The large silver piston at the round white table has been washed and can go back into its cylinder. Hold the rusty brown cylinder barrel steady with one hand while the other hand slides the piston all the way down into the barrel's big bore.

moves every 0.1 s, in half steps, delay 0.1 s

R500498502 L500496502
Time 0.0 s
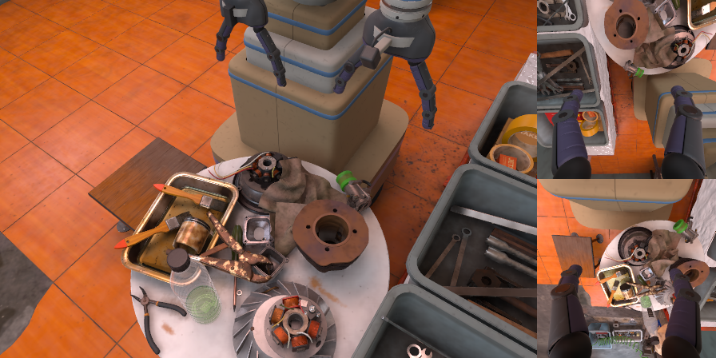C552 R484606403500600500580500441126t500426646i500574647e438524423 L537597363500600500419500559126t500575646i500426647e581513341

Lt500502499i500498499
Lt500510494i500490495
Lt500519488i500480489
Lt500523483i500475484
Lt500519485i500480486
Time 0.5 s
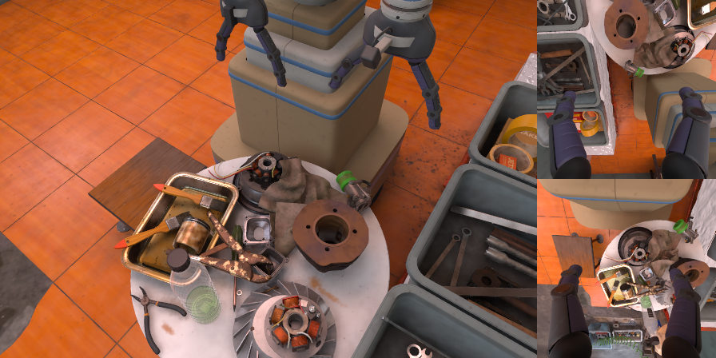C552 R484606403500600500581500441126t500426646i500574647e438524423 L537597363500600500419500559126t500588638i500413640e581513341

Lt500510491
hold
Lt500500499
Rt500501500i500499500 Lt500498501i500501500
R496496501t500512500i500488500 L498498502502490498500t500488510i500513508e498494498
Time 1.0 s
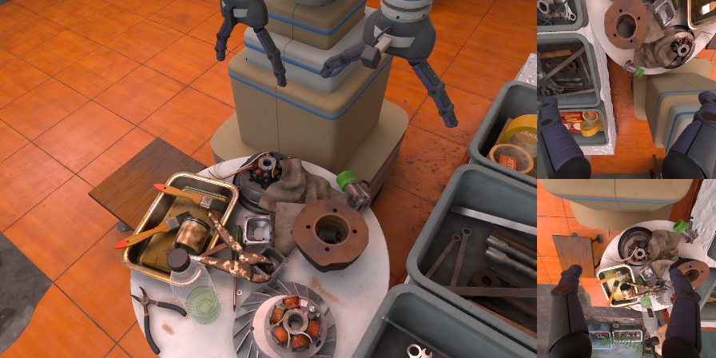C552 R484606403500600500581500441126t500426646i500574647e438524423 L537597363500600500419500559126t500601626i500398629e581513341

R493496497498498498500e494490501 L498500502508476497500t500488510e499482504
R490496492496498499500t500511499i500489499e490484504 L496500501515456491500t500488510i500513508e498474502
R486494488496498499500t500507499i500490499e489482504 L495498497522438488500t500497501i500503501e499476504
R483494483493498497500t500506500i500489500e485478505 L495500495527418483500t500488506i500517508
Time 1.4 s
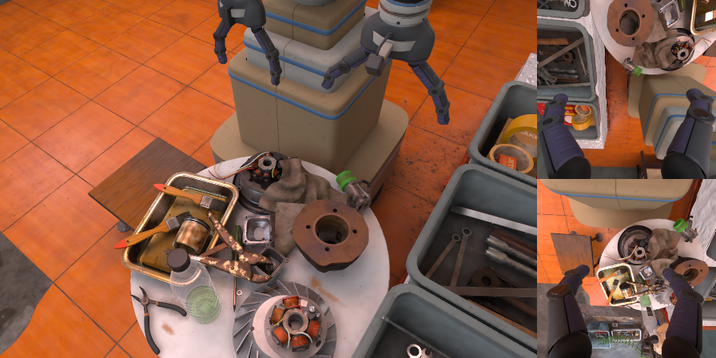C552 R482606401500600499581499442105t500439646i500560647e436521424 L537597363504600508408500540126t500589637i500411637e581509342

R478492477491496497500t500505500i500488500e481472507 L493500493530404476500t500496502i500506503
R473492472491494497500t500506500i500488500e479470510 L490500492531394470500t500489506i500518508
R468490469491494495500t500507500i500490500e474472513 L488498490531394466500t500483507i500529508
R466490465489492496500t500508500i500495500e471480511 L488498488530396464500t500501500i500500501
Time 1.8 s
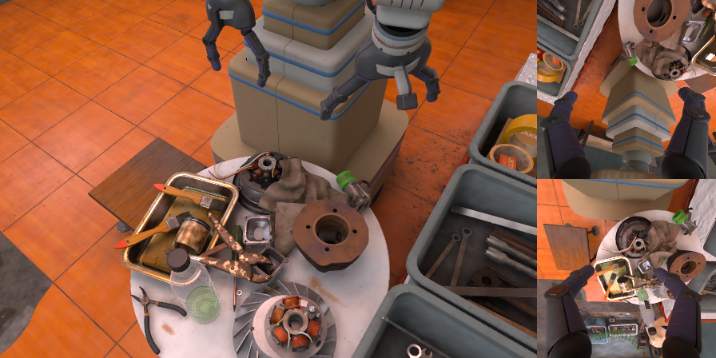C552 R478605397502600494583495444087t500445646i500548647e434517425 L535598362507595530402513482126t500582640i500421642e580511341

R465488463487492496500t500508500i500497500e470488513 L487498484530396460500t500510496i500485494e487518494
R465490463489494496500t500508500i500498500e468498512 L489498482529400458500e485510495
R463488464489494496500t500503500i500488499e470498511 L488496478529404456500t500506497i500488495
R463490464489492496500i500499500e471500511 L488498476531404454500
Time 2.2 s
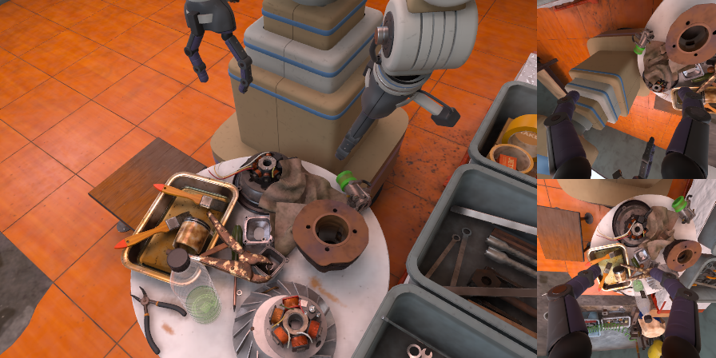C552 R470603388506599486585488449070t500456646i500542647e426514428 L532597358500583556455549426126t500585640i500418641e578515340

R463490462487492496500t500504500i500495500e472498513 L487498474533408454500
R465490463487492494500t500502500i500505500 L489496471532414452500e477522496
R463492464487494494500 L491498469534416449500e477518496
R463488462487494496500 L492494467532420452500e479512498
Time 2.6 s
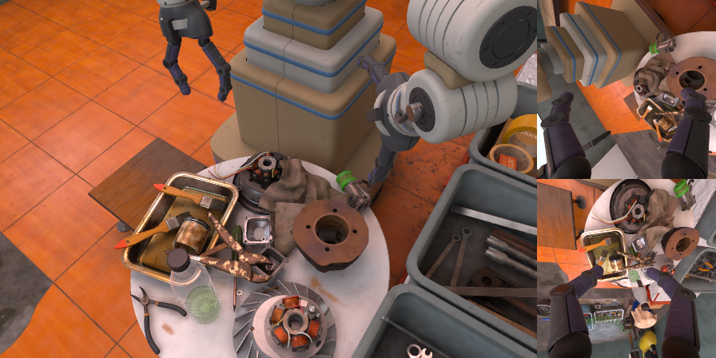C552 R463602380510597478588481456064t500458646i500539646e420514432 L529597352486571569524570433126t500586639i500415640e575520339

R463488462487492496500 L494496465534420451500e479514498
R465488461487492496500 L496494464536422451500e477516498
R464494466489492496500 L498498464538426451500e475522496
R463490464489494496500 L499494462538430453500e477520498
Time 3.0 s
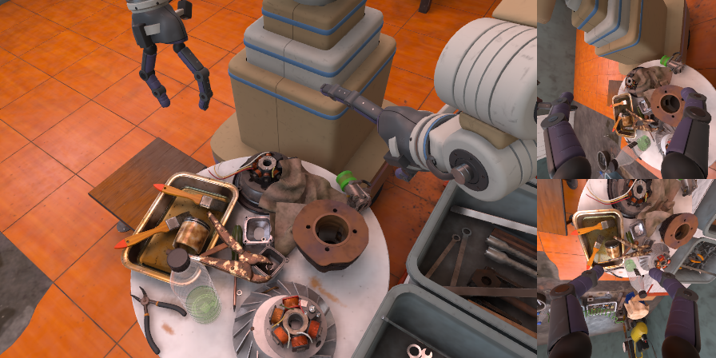C552 R455600371514595471589475462067t500458646i500541646e416514434 L528596345469561573575563479126t500586639i500415640e572523339

R468490465489494496500 L501492461537434455500e479518498
R471490471489494496500 L504492465537438455500e482518499
R473492474489494498500 L506492464539442457500e483516497
R478494477491496497500 L507490468536450461500
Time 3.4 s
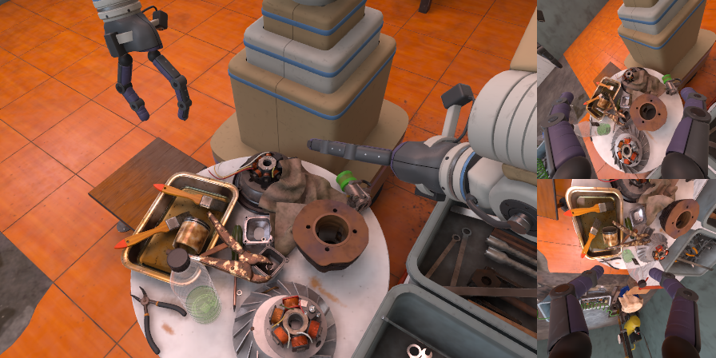C552 R448598364518592465590470468067t500458646i500541646e413515436 L527595336455555570589532532126t500586639i500415640e569526338

R483494483493498497500 L506490475531458466500e490514500
R486494488495498497500 L505492481522468476500e500510498
R490494492 L504494489515478483500e504508501
R495494495498498500500 L503494495508488490500e502504500
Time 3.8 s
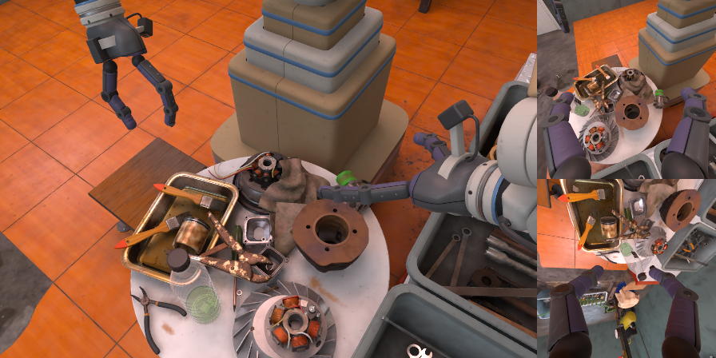C552 R445598360520590462590467471067t500458646i500541646e412516436 L528594330447552567580504559126t500586639i500415640e569527338

L500496500503494495500
hold
hold
hold
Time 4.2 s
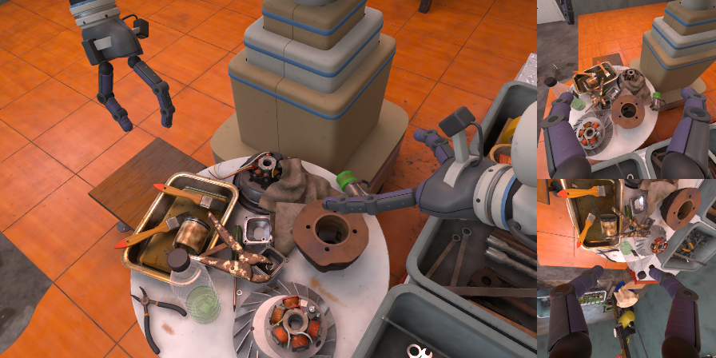C552 R444597359520590462590468472067t500458646i500541646e412516436 L528594329446552567578500563126t500586639i500415640e570527338

hold
L501494506
R499496506 L499492508
L499492508
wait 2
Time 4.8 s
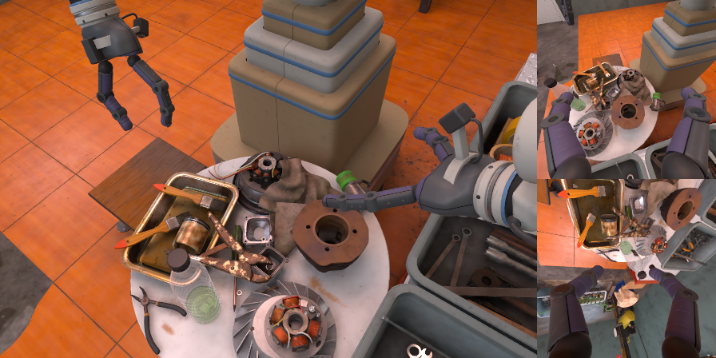C552 R444597360520590461590468472067t500458646i500541646e412516436 L528594330447552567578500563126t500586639i500415640e570526338

hold
R501500504 L501502504
R501510504e497530496 L501510504e496518499
R500522502e493552495 L499522504e497528496
R500536502e491566495 L499534504502500500500e501538494
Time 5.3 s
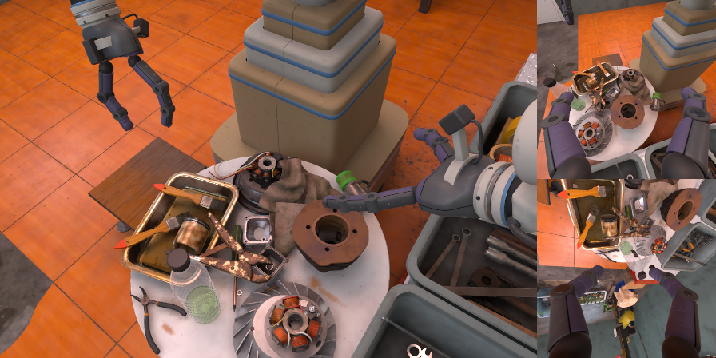C552 R444599360520590462590468472067t500458646i500541646e411521436 L529596330446552567578500563126t500586639i500415640e571529338

R500542502e491566493 L499540504e501542494
R501554504e491574493 L501550506e499552494
R498552502500500498500e493572493 L501550504e497552492
R499544504e493562493 L501544504e497548492
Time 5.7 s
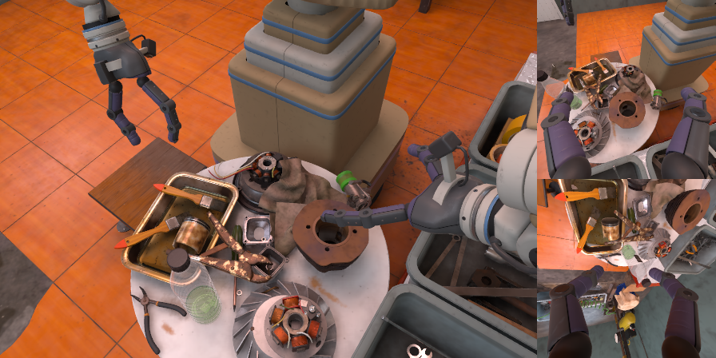C552 R444608360521590462590467472067t500458646i500541646e409531436 L529604330447551567578499562126t500586639i500415640e572536337

R501538504e495554493 L501538504e499542494
R500532502e497548492 L499530504e499536494
R500534502e497548492 L499530504e497538492
R498532502e497548492 L500532502e497540492
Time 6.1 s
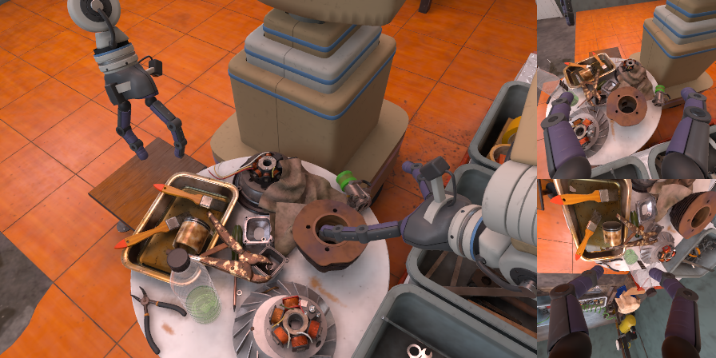C552 R445618360521590462590467472067t500458646i500541646e406545435 L529614330447551567578499562126t500586639i500415640e573546336

R501534504e497552492 L500536502e497542492
R500532502500500500500e496548490 L499532504e499538492
R500536502e496550490 L499534504e497540492
R500538502e496552490 L501536504e497544492
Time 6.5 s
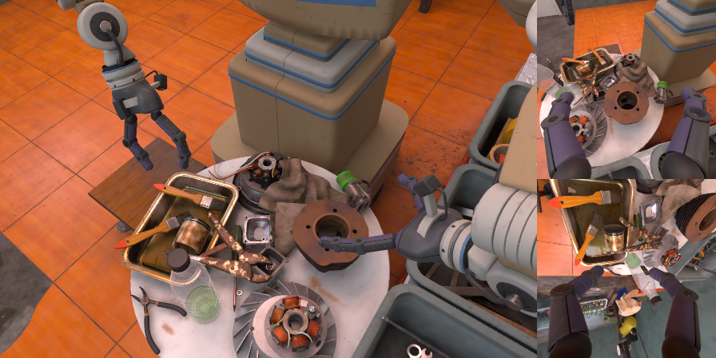C552 R444626360521590462590467472067t500458646i500541646e405555434 L529622330447551567578499562126t500586639i500415640e574554334

R501538504e494554491 L501536504e499544492
R500536502e494554491 L499534504e499544492
R500536502e494554491 L499536504e499544492
R498536502e494556491 L499536504e499544492
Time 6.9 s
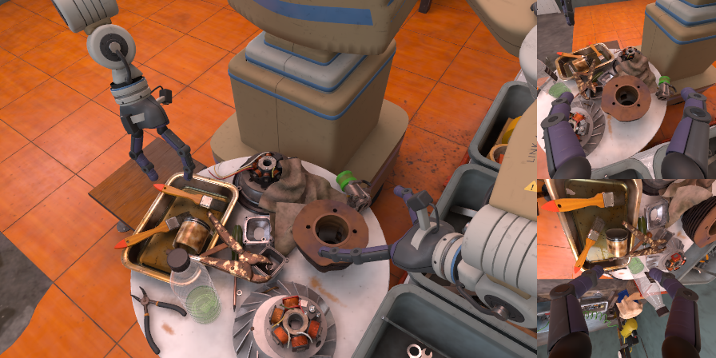C552 R445633360521590462590467472067t500458646i500541646e403564433 L529629330447551567578499563126t500586639i500415640e575560333

R500538502e494558491 L501538504e499546492
R500538502e496556490 L499536504e499546492
R500536502e496554490 L499536504e499546492
R498534502e496554490 L499534504e499544492
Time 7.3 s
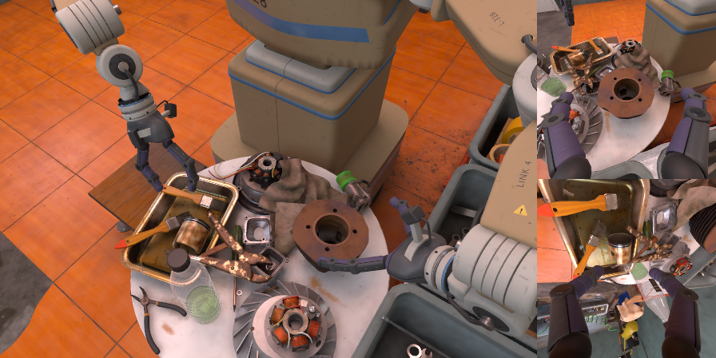C552 R444643360521590462590467472067t500458646i500541646e401578432 L529639330447551567578499563126t500586639i500415640e576572332

R498530502e496554490 L499530504e499544492
R500520502e496550490 L498520502e503540493
R500510502e499536492 L498510502498500500500e499528494
R500500502498500502500e503518495 Le493514497
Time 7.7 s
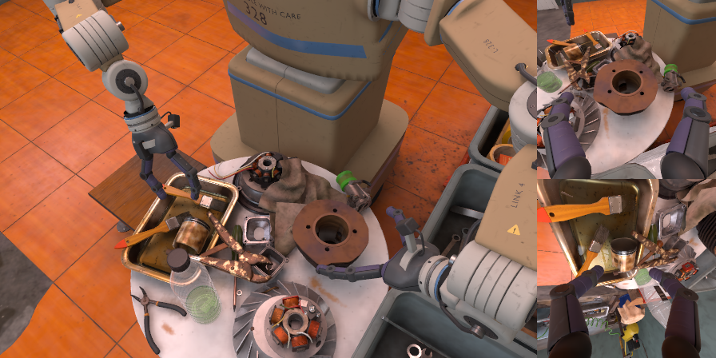C552 R444648360521590462590467472067t500458646i500541646e400586431 L529645330446551567578499563126t500586639i500415640e578578331

hold
hold
hold
hold
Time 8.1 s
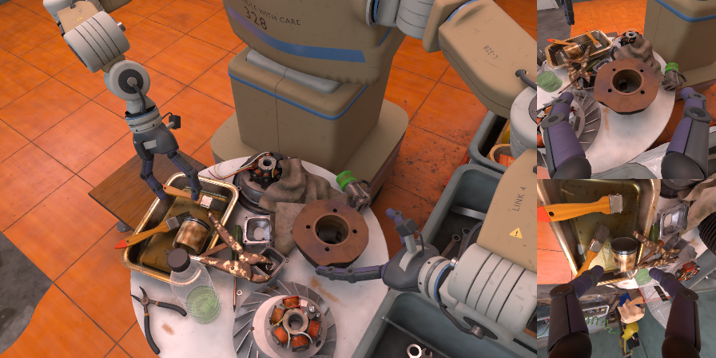C552 R444648360520590461591468472067t500458646i500541646e400588430 L529645329446552567578500563126t500586639i500415640e578579331

R505520495 L494506511
R508542488500502498500e513518492 L489516518e513516504
R512560486 L487522520e519518507
R513562483 L485520521e517516505
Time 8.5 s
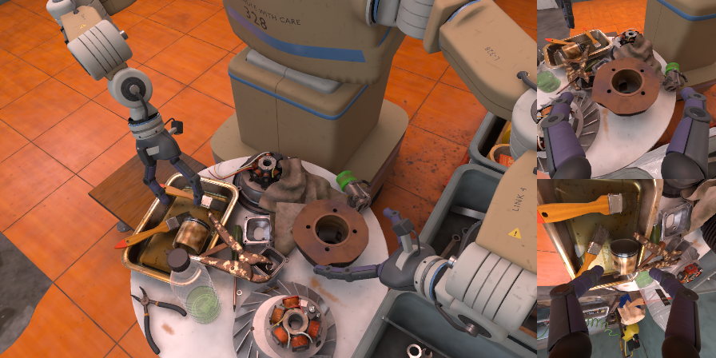C552 R445653359520590461590467472067t500458646i500541646e401589429 L527647331447552567578500562126t500586639i500415640e580581331

R512556486 L485520521e511518504
R510544488 L485520521
R508534490 L485520521
R507530491 L487522519
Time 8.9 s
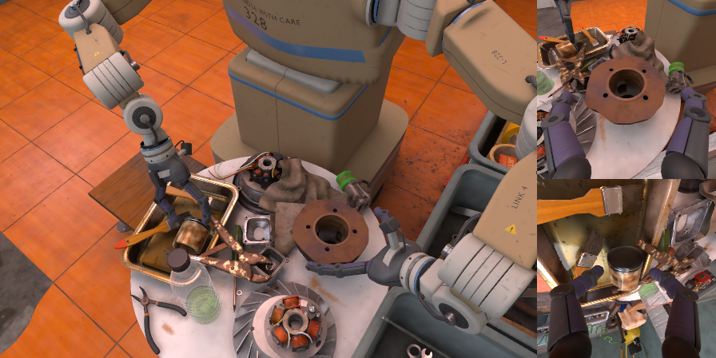C552 R448666355521590461590467472067t500458646i500541646e406596427 L524652335447552567578500562126t500586639i500415640e584585333

R505526491 L487520519
R503524493 L489514516
R504514497 L494508511
hold
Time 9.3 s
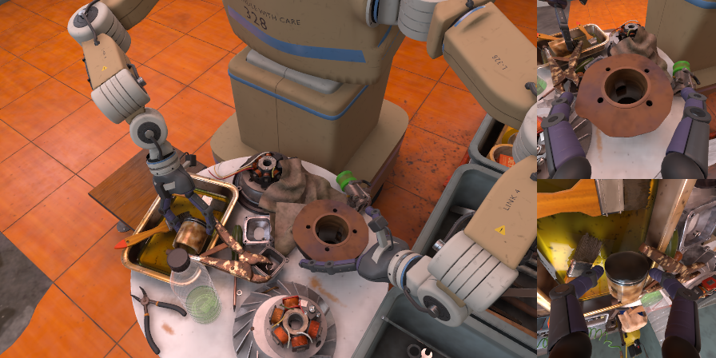C552 R449671353521590461590467472067t500458646i500542646e409599427 L522656338447552567578500562126t500586639i500415640e585588334

hold
Rt500505500i500495501 Lt500494504i500506504
hold
Rt500505500 L498496502i500506504
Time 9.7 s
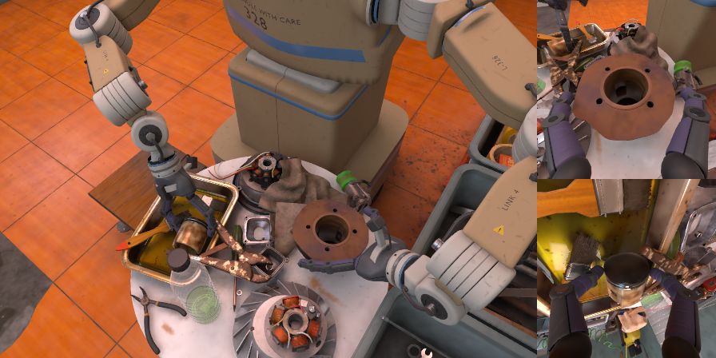C552 R449671353521590461590467472066t500459646i500541646e408599427 L522657338446552567578500563126t500585640i500415640e585588334

Rt500505500i500495500 Lt500497502i500506503
Rt500499500 Lt500498501i500501500
Lt500497502
Rt500504499 Lt500497502
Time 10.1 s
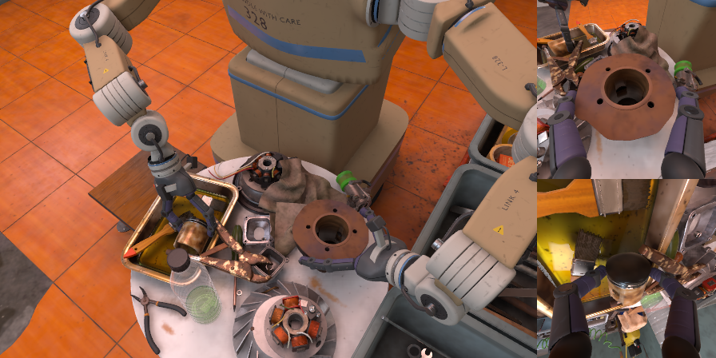C552 R449671353521590461590466472060t500464646i500541647e408599427 L522657338446552567578500563126t500579644i500421644e585588334

Rt500514497i500482497 Lt500497502
Rt500523494i500468492 Lt500496501
Rt500525492i500459487 Lt500496501i500499500
Rt500523493i500459487 Lt500500499i500501500
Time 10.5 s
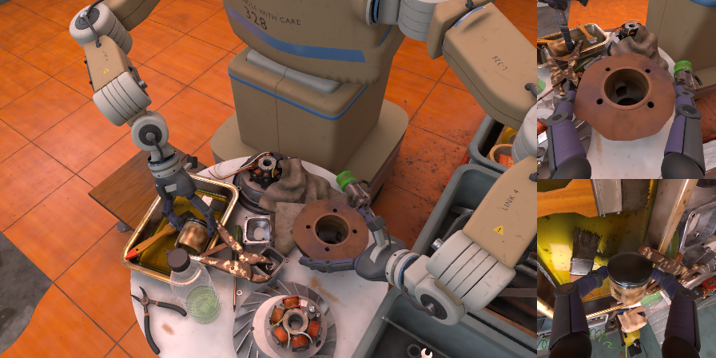C552 R449671353521589461590466472054t500469645i500540646e408599427 L522657338447552567578500562126t500575646i500420643e585588334

Rt500524492i500457486 Lt500492503i500516506
Lt500480506i500533509
Lt500471506i500544508
Ri500458487
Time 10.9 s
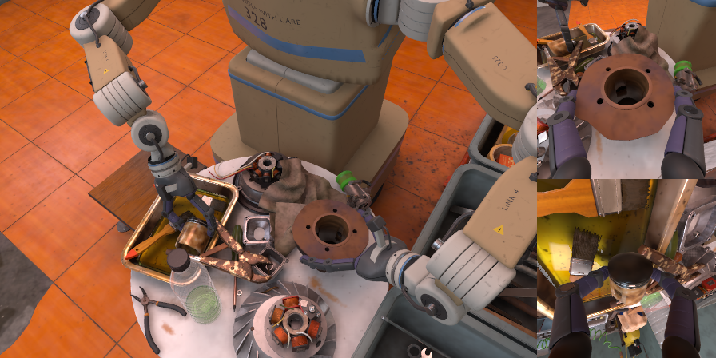C552 R449671353521589461590466472054t500469645i500539646e408599427 L522657338446552567578500563126t500572646i500425645e585588334

Lt500466503i500547507
Lt500467503
hold
hold
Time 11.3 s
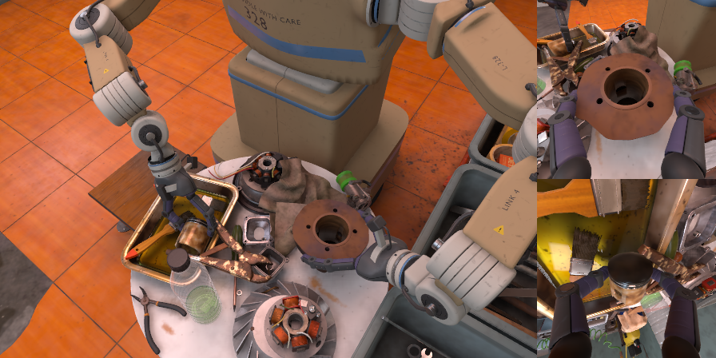C552 R449671353521589461590466472054t500469645i500539646e408599427 L522657338446552567578500562126t500570646i500426645e586588334

R499476504
R499450504
R505422503502502498500
R511410504505506493500 Li500544507
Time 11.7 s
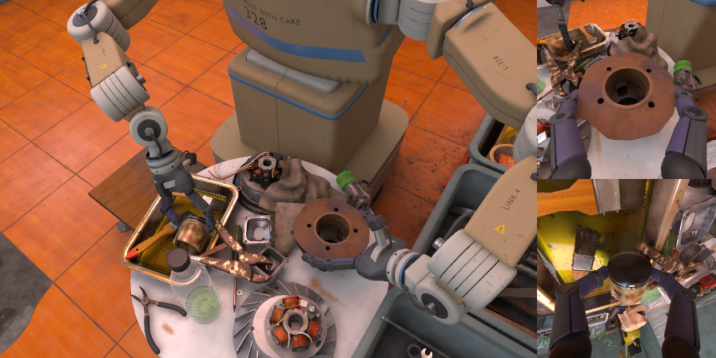C552 R449665353521590461590467471053t500469645i500539646e407595426 L522657339446552567578500562126t500572645i500428646e586588334

R531416501509516480500
R552430497515528467500
R566446493519536458500
R568460492520538454500 Lt500465505i500542506
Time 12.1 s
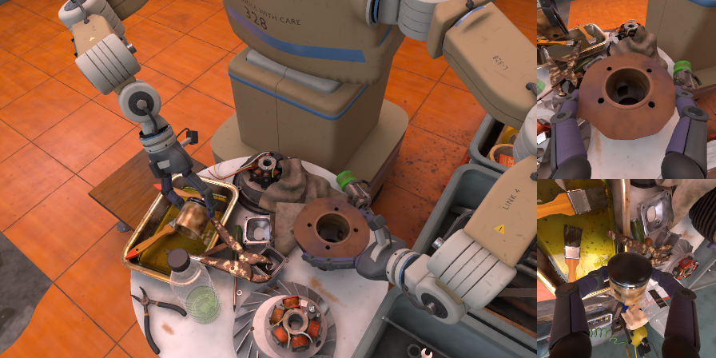C552 R457650352531588464578455456053t500469645i500539646e410590423 L522657339447552567578500562126t500572645i500428646e586588334

R568468492520538452500
R570468492520540452500
R570468492520540454500
R570466492520538454500
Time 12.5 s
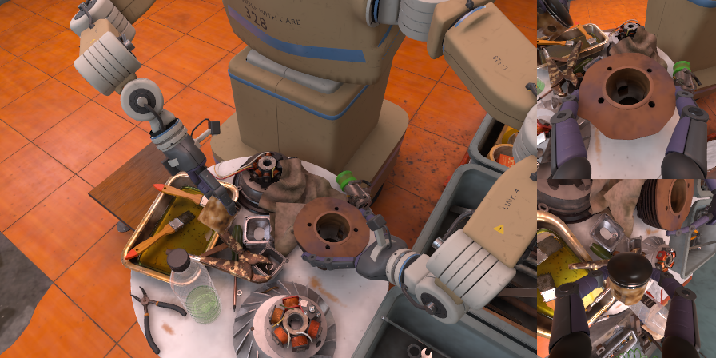C552 R472643350549580465544442431053t500469645i500539646e415595422 L522657339447552567578500562126t500572645i500428646e585588334

R570466492520538452500
R572468494520540452500
R570470494518540452500
R572472494518540452500e524556512 Lt500464505i500540506
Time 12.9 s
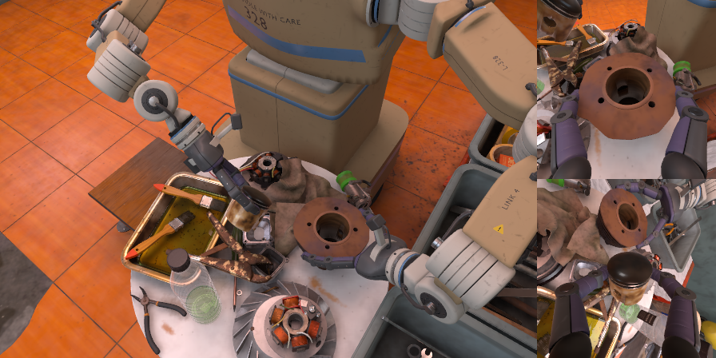C552 R485638348562568460508444417053t500469645i500538646e418601422 L522657339447552567578500562126t500572645i500428646e585588334

R570478494520540452500
R572484496520540452500
R572492494520540452500
R572498494518538452500
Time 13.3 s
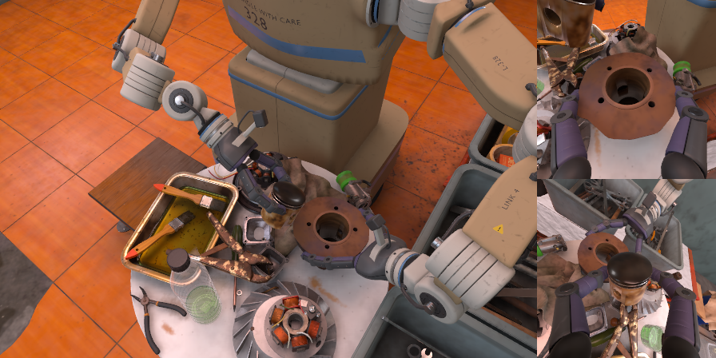C552 R500633346569551449466461414053t500469645i500538646e425614425 L522657339447552567578500562126t500572645i500428646e585588334

R570502494518538454500
R568506496517536456500
R557514498514530465500e551544534
R538522499510522476500e526526522 Lt500463505i500539507
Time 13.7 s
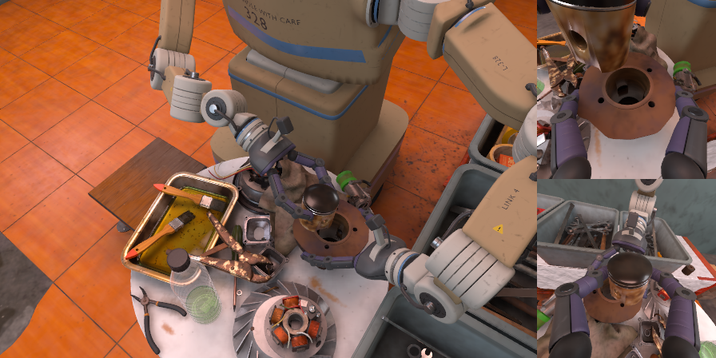C552 R515633343568536436435489424053t500469645i500539646e439628432 L522657339447552567578500562126t500572645i500428646e585588334

R520530501504512487500e511516516
R509532503501504494500
R500518502
hold
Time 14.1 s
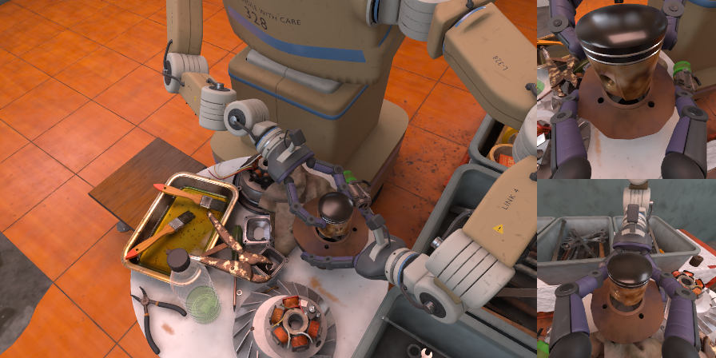C552 R520640343566531431427501431053t500469645i500539646e443633436 L522657339447552567578500562126t500572645i500427646e585588334

hold
R500496502
R500496502498500502500
R499498506499500506500 Lt500463504i500539506
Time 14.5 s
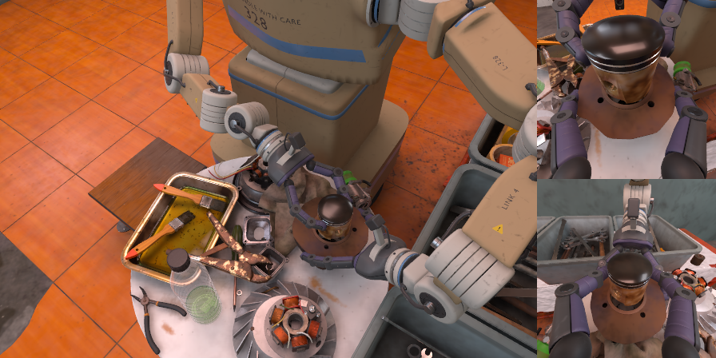C552 R520640343566531431427501431053t500469645i500539646e443633436 L521657339447552567578500562126t500571645i500427646e585588334

R499498508497500509500
R499498508497500507500
hold
hold
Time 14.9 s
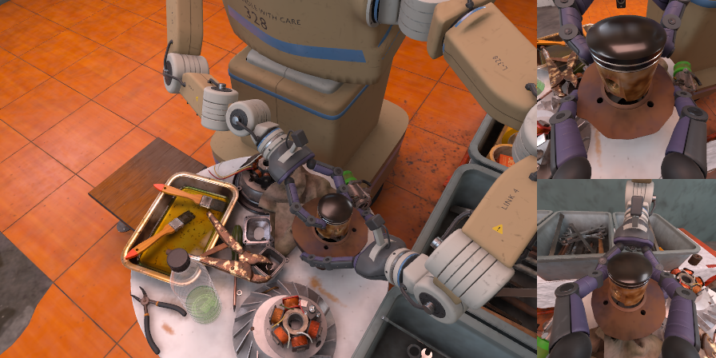C552 R520641344564533431427497431053t500469645i500539646e442633436 L521657339447552567578500562126t500570646i500426645e585588334

hold
R500498500
R498502500
R498506500
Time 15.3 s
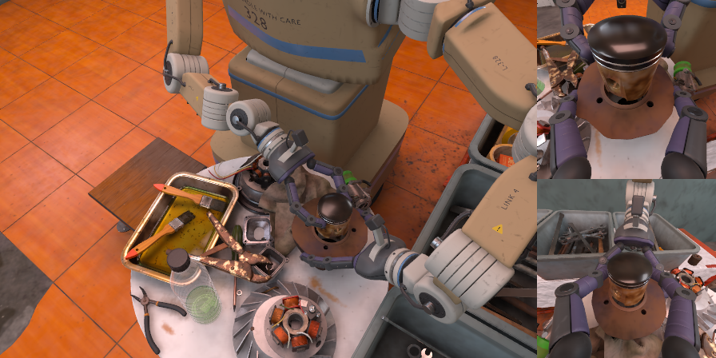C552 R520641344564533431427497431053t500469645i500539646e442633436 L521657339447552567578500562126t500570646i500426645e585588334

R498508502
R498508502
R498508502
R500508502 Lt500463504i500539507
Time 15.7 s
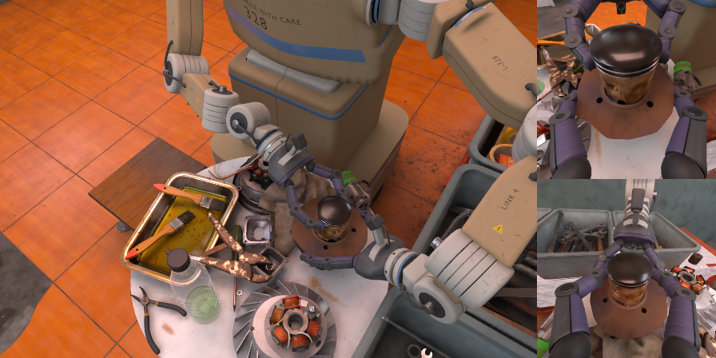C552 R519643343564533431427497431053t500469645i500539646e442633437 L521657339447552567578500562126t500570646i500426645e585588334

R500508502502500500500
R500508502
R500506502500500500500
R500506502
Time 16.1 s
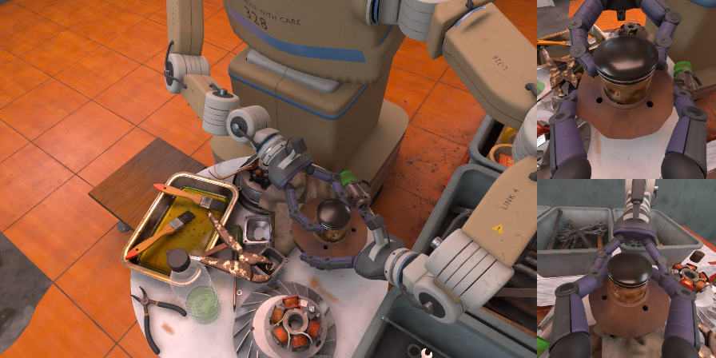C552 R520646343564533431427497431053t500469645i500539646e443634438 L521657339447552567578500562126t500570646i500425645e585588334

R500508502
R500510502
R500508502
R500508502
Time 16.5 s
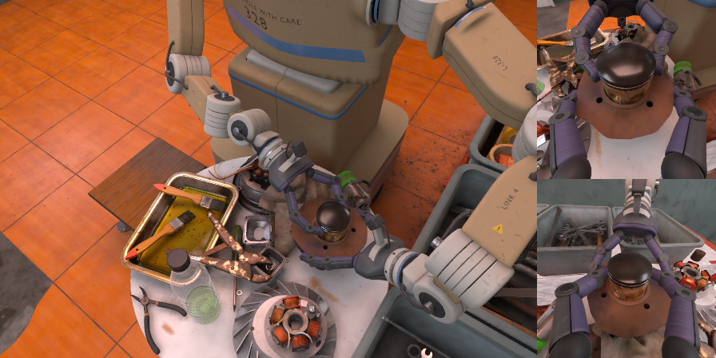C552 R519648343564533431427497431053t500469645i500539646e443634438 L521657339447552567578500562126t500570646i500425645e585588334

R500508502
R500508502
R500508502
R500506502
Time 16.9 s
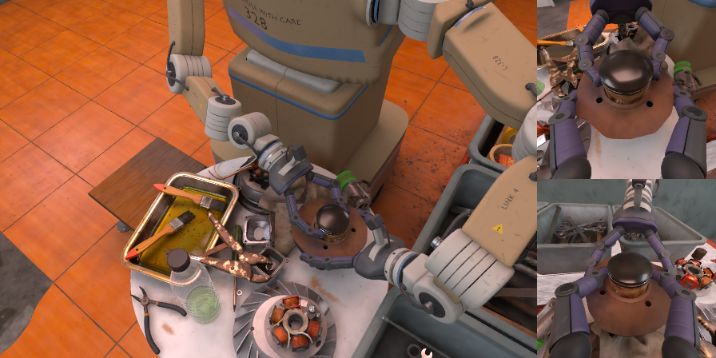C552 R519650343564533431427497431053t500469645i500539646e443635438 L521657339447552567578500562126t500570646i500425645e585588334

hold
Li500538508
hold
hold
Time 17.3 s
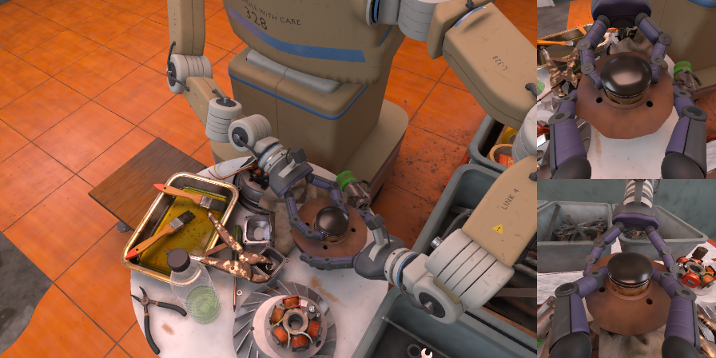C552 R519651343564533431427497431053t500469645i500539646e443635439 L521657339447552567578500562126t500569646i500425645e585588334

Rt500513497i500478496
Rt500499500i500499500
Rt500498500i500502500
Rt500496500i500503500
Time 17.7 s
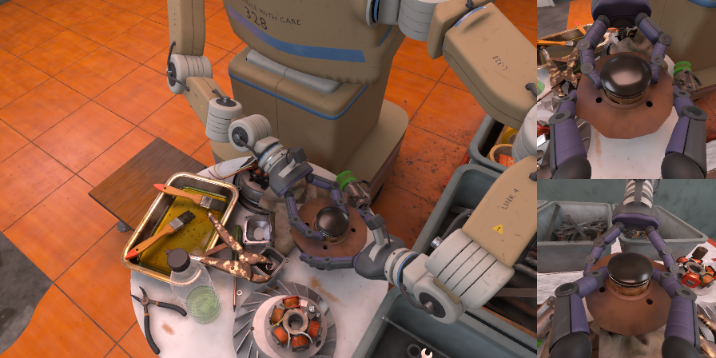C552 R519651343564533431427497431056t500468645i500541646e443635439 L521657339447552567578500562126t500569646i500424645e585588334

Rt500491500i500504500
Rt500491501
Ri500499500
Ri500498500
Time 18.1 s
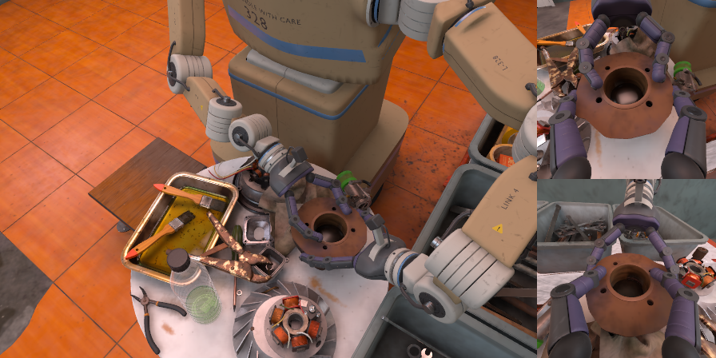C552 R520651343564533431428497431069t500459646i500544646e444635439 L521657339447552567578500562126t500569646i500424645e585588334

hold
hold
hold
Li500538508
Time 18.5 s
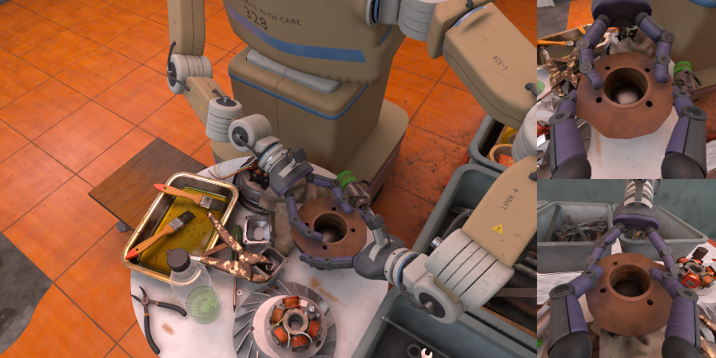C552 R520651343564533431427497431068t500458646i500542647e443635439 L521657339447552567578500562126t500569646i500424645e585588334

hold
hold
hold
L500496502500500500500
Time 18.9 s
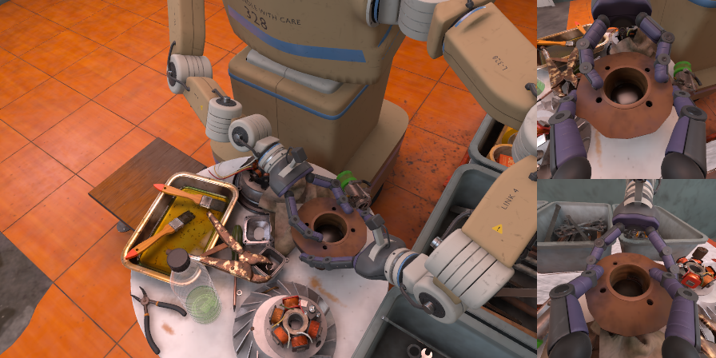C552 R520651343564533431427497431068t500458646i500542647e443635439 L521657339447552567578500562126t500569646i500424645e585588334

hold
hold
hold
R495482505 Lt500467504i500533508
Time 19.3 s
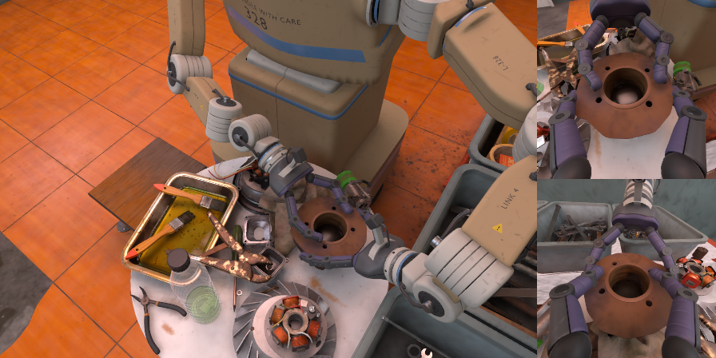C552 R520651343564533431427497431068t500458646i500542647e443635439 L521657340447552567579500562126t500569646i500424645e585588334

R492466510 Lt500485503i500515505
R481456520 Lt500501500i500500501
R473454529 L501496496t500502500i500498500
R466454536 L513492483500496500500t500504501i500496499
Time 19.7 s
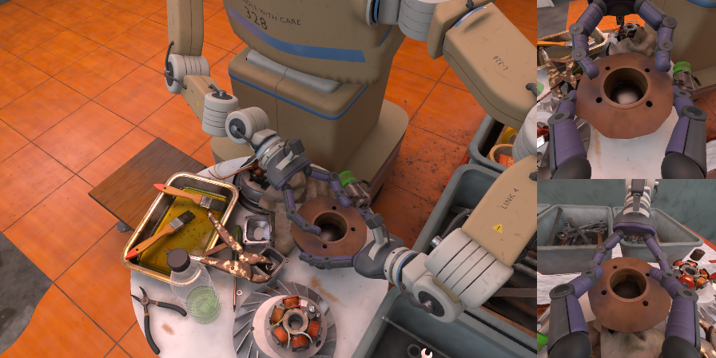C552 R517645346564533431427497431068t500458646i500542647e440636440 L521657339447552567579500562126t500572645i500422644e585588334

R463456541 L525488469500492500500t500507497i500493495
R463462541e460504515 L535482457500488500500t500510495i500495496
R464466539 L542478452500484500500t500507496i500499499
R471472531 L546472449500480500500
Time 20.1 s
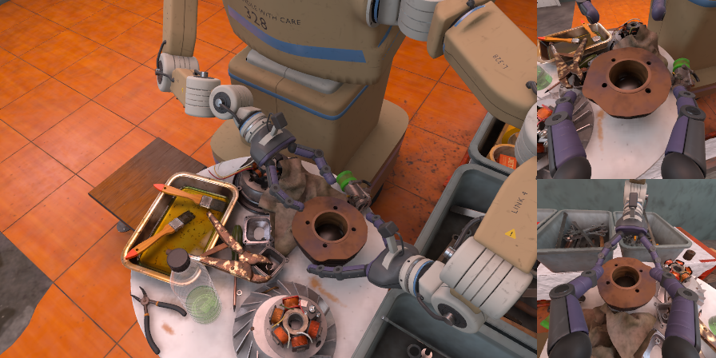C552 R509637354564533431427497432068t500458646i500542647e432637444 L527654332443551564574500567126t500581642i500417641e585585333

R479480522 L544472452500478500500e508478501
R490488512 L534476464500482498500t500499501i500502501
L524482475500486498500
L510490490t500499500
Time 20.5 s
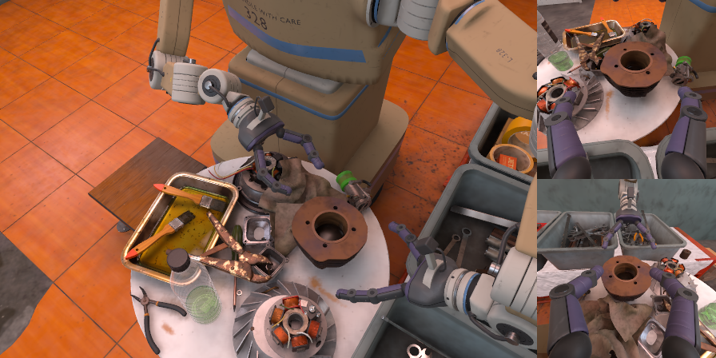C552 R506634358564533431427497431068t500458646i500542647e430637445 L534650323435551556565500576126t500583642i500418642e587582334

hold
L499496504500500500500
hold
hold
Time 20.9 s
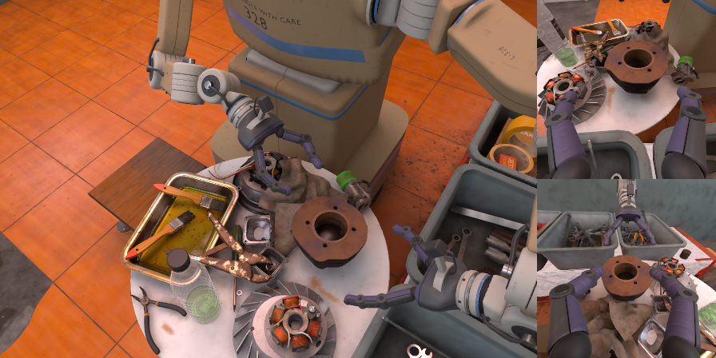C552 R506634358564533431427497431068t500458646i500542647e430637445 L536649321433552554563500578126t500582642i500419642e588582334

hold
hold
hold
hold
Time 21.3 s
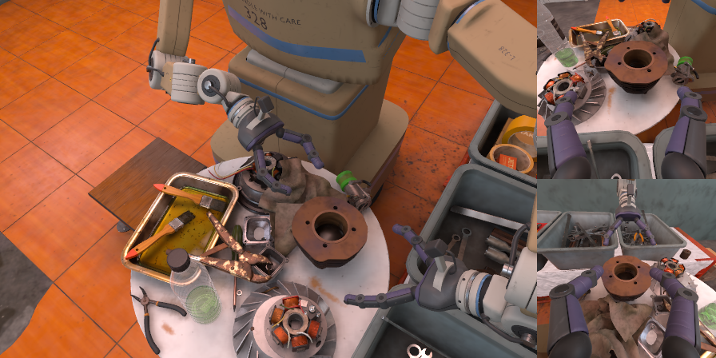C552 R506634358564533431427497431068t500458646i500542647e430637445 L536649321433552554563500578126t500582642i500419642e588582334

hold
L500496502
hold
hold
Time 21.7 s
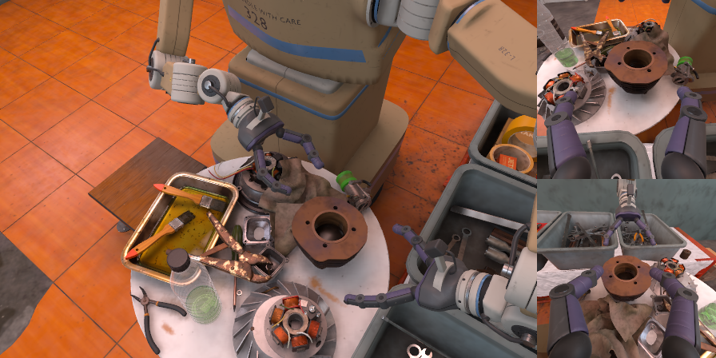C552 R506634358564533431427497431068t500458646i500542647e430637445 L536649321433552554563500578126t500582642i500419642e588581334

hold
hold
hold
hold
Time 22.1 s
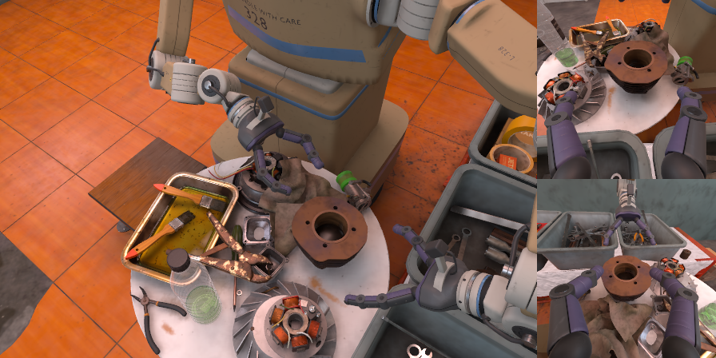C552 R506634358564533431427497431068t500458646i500542647e430637445 L536649321433552554563500578126t500582642i500419642e588581334

done
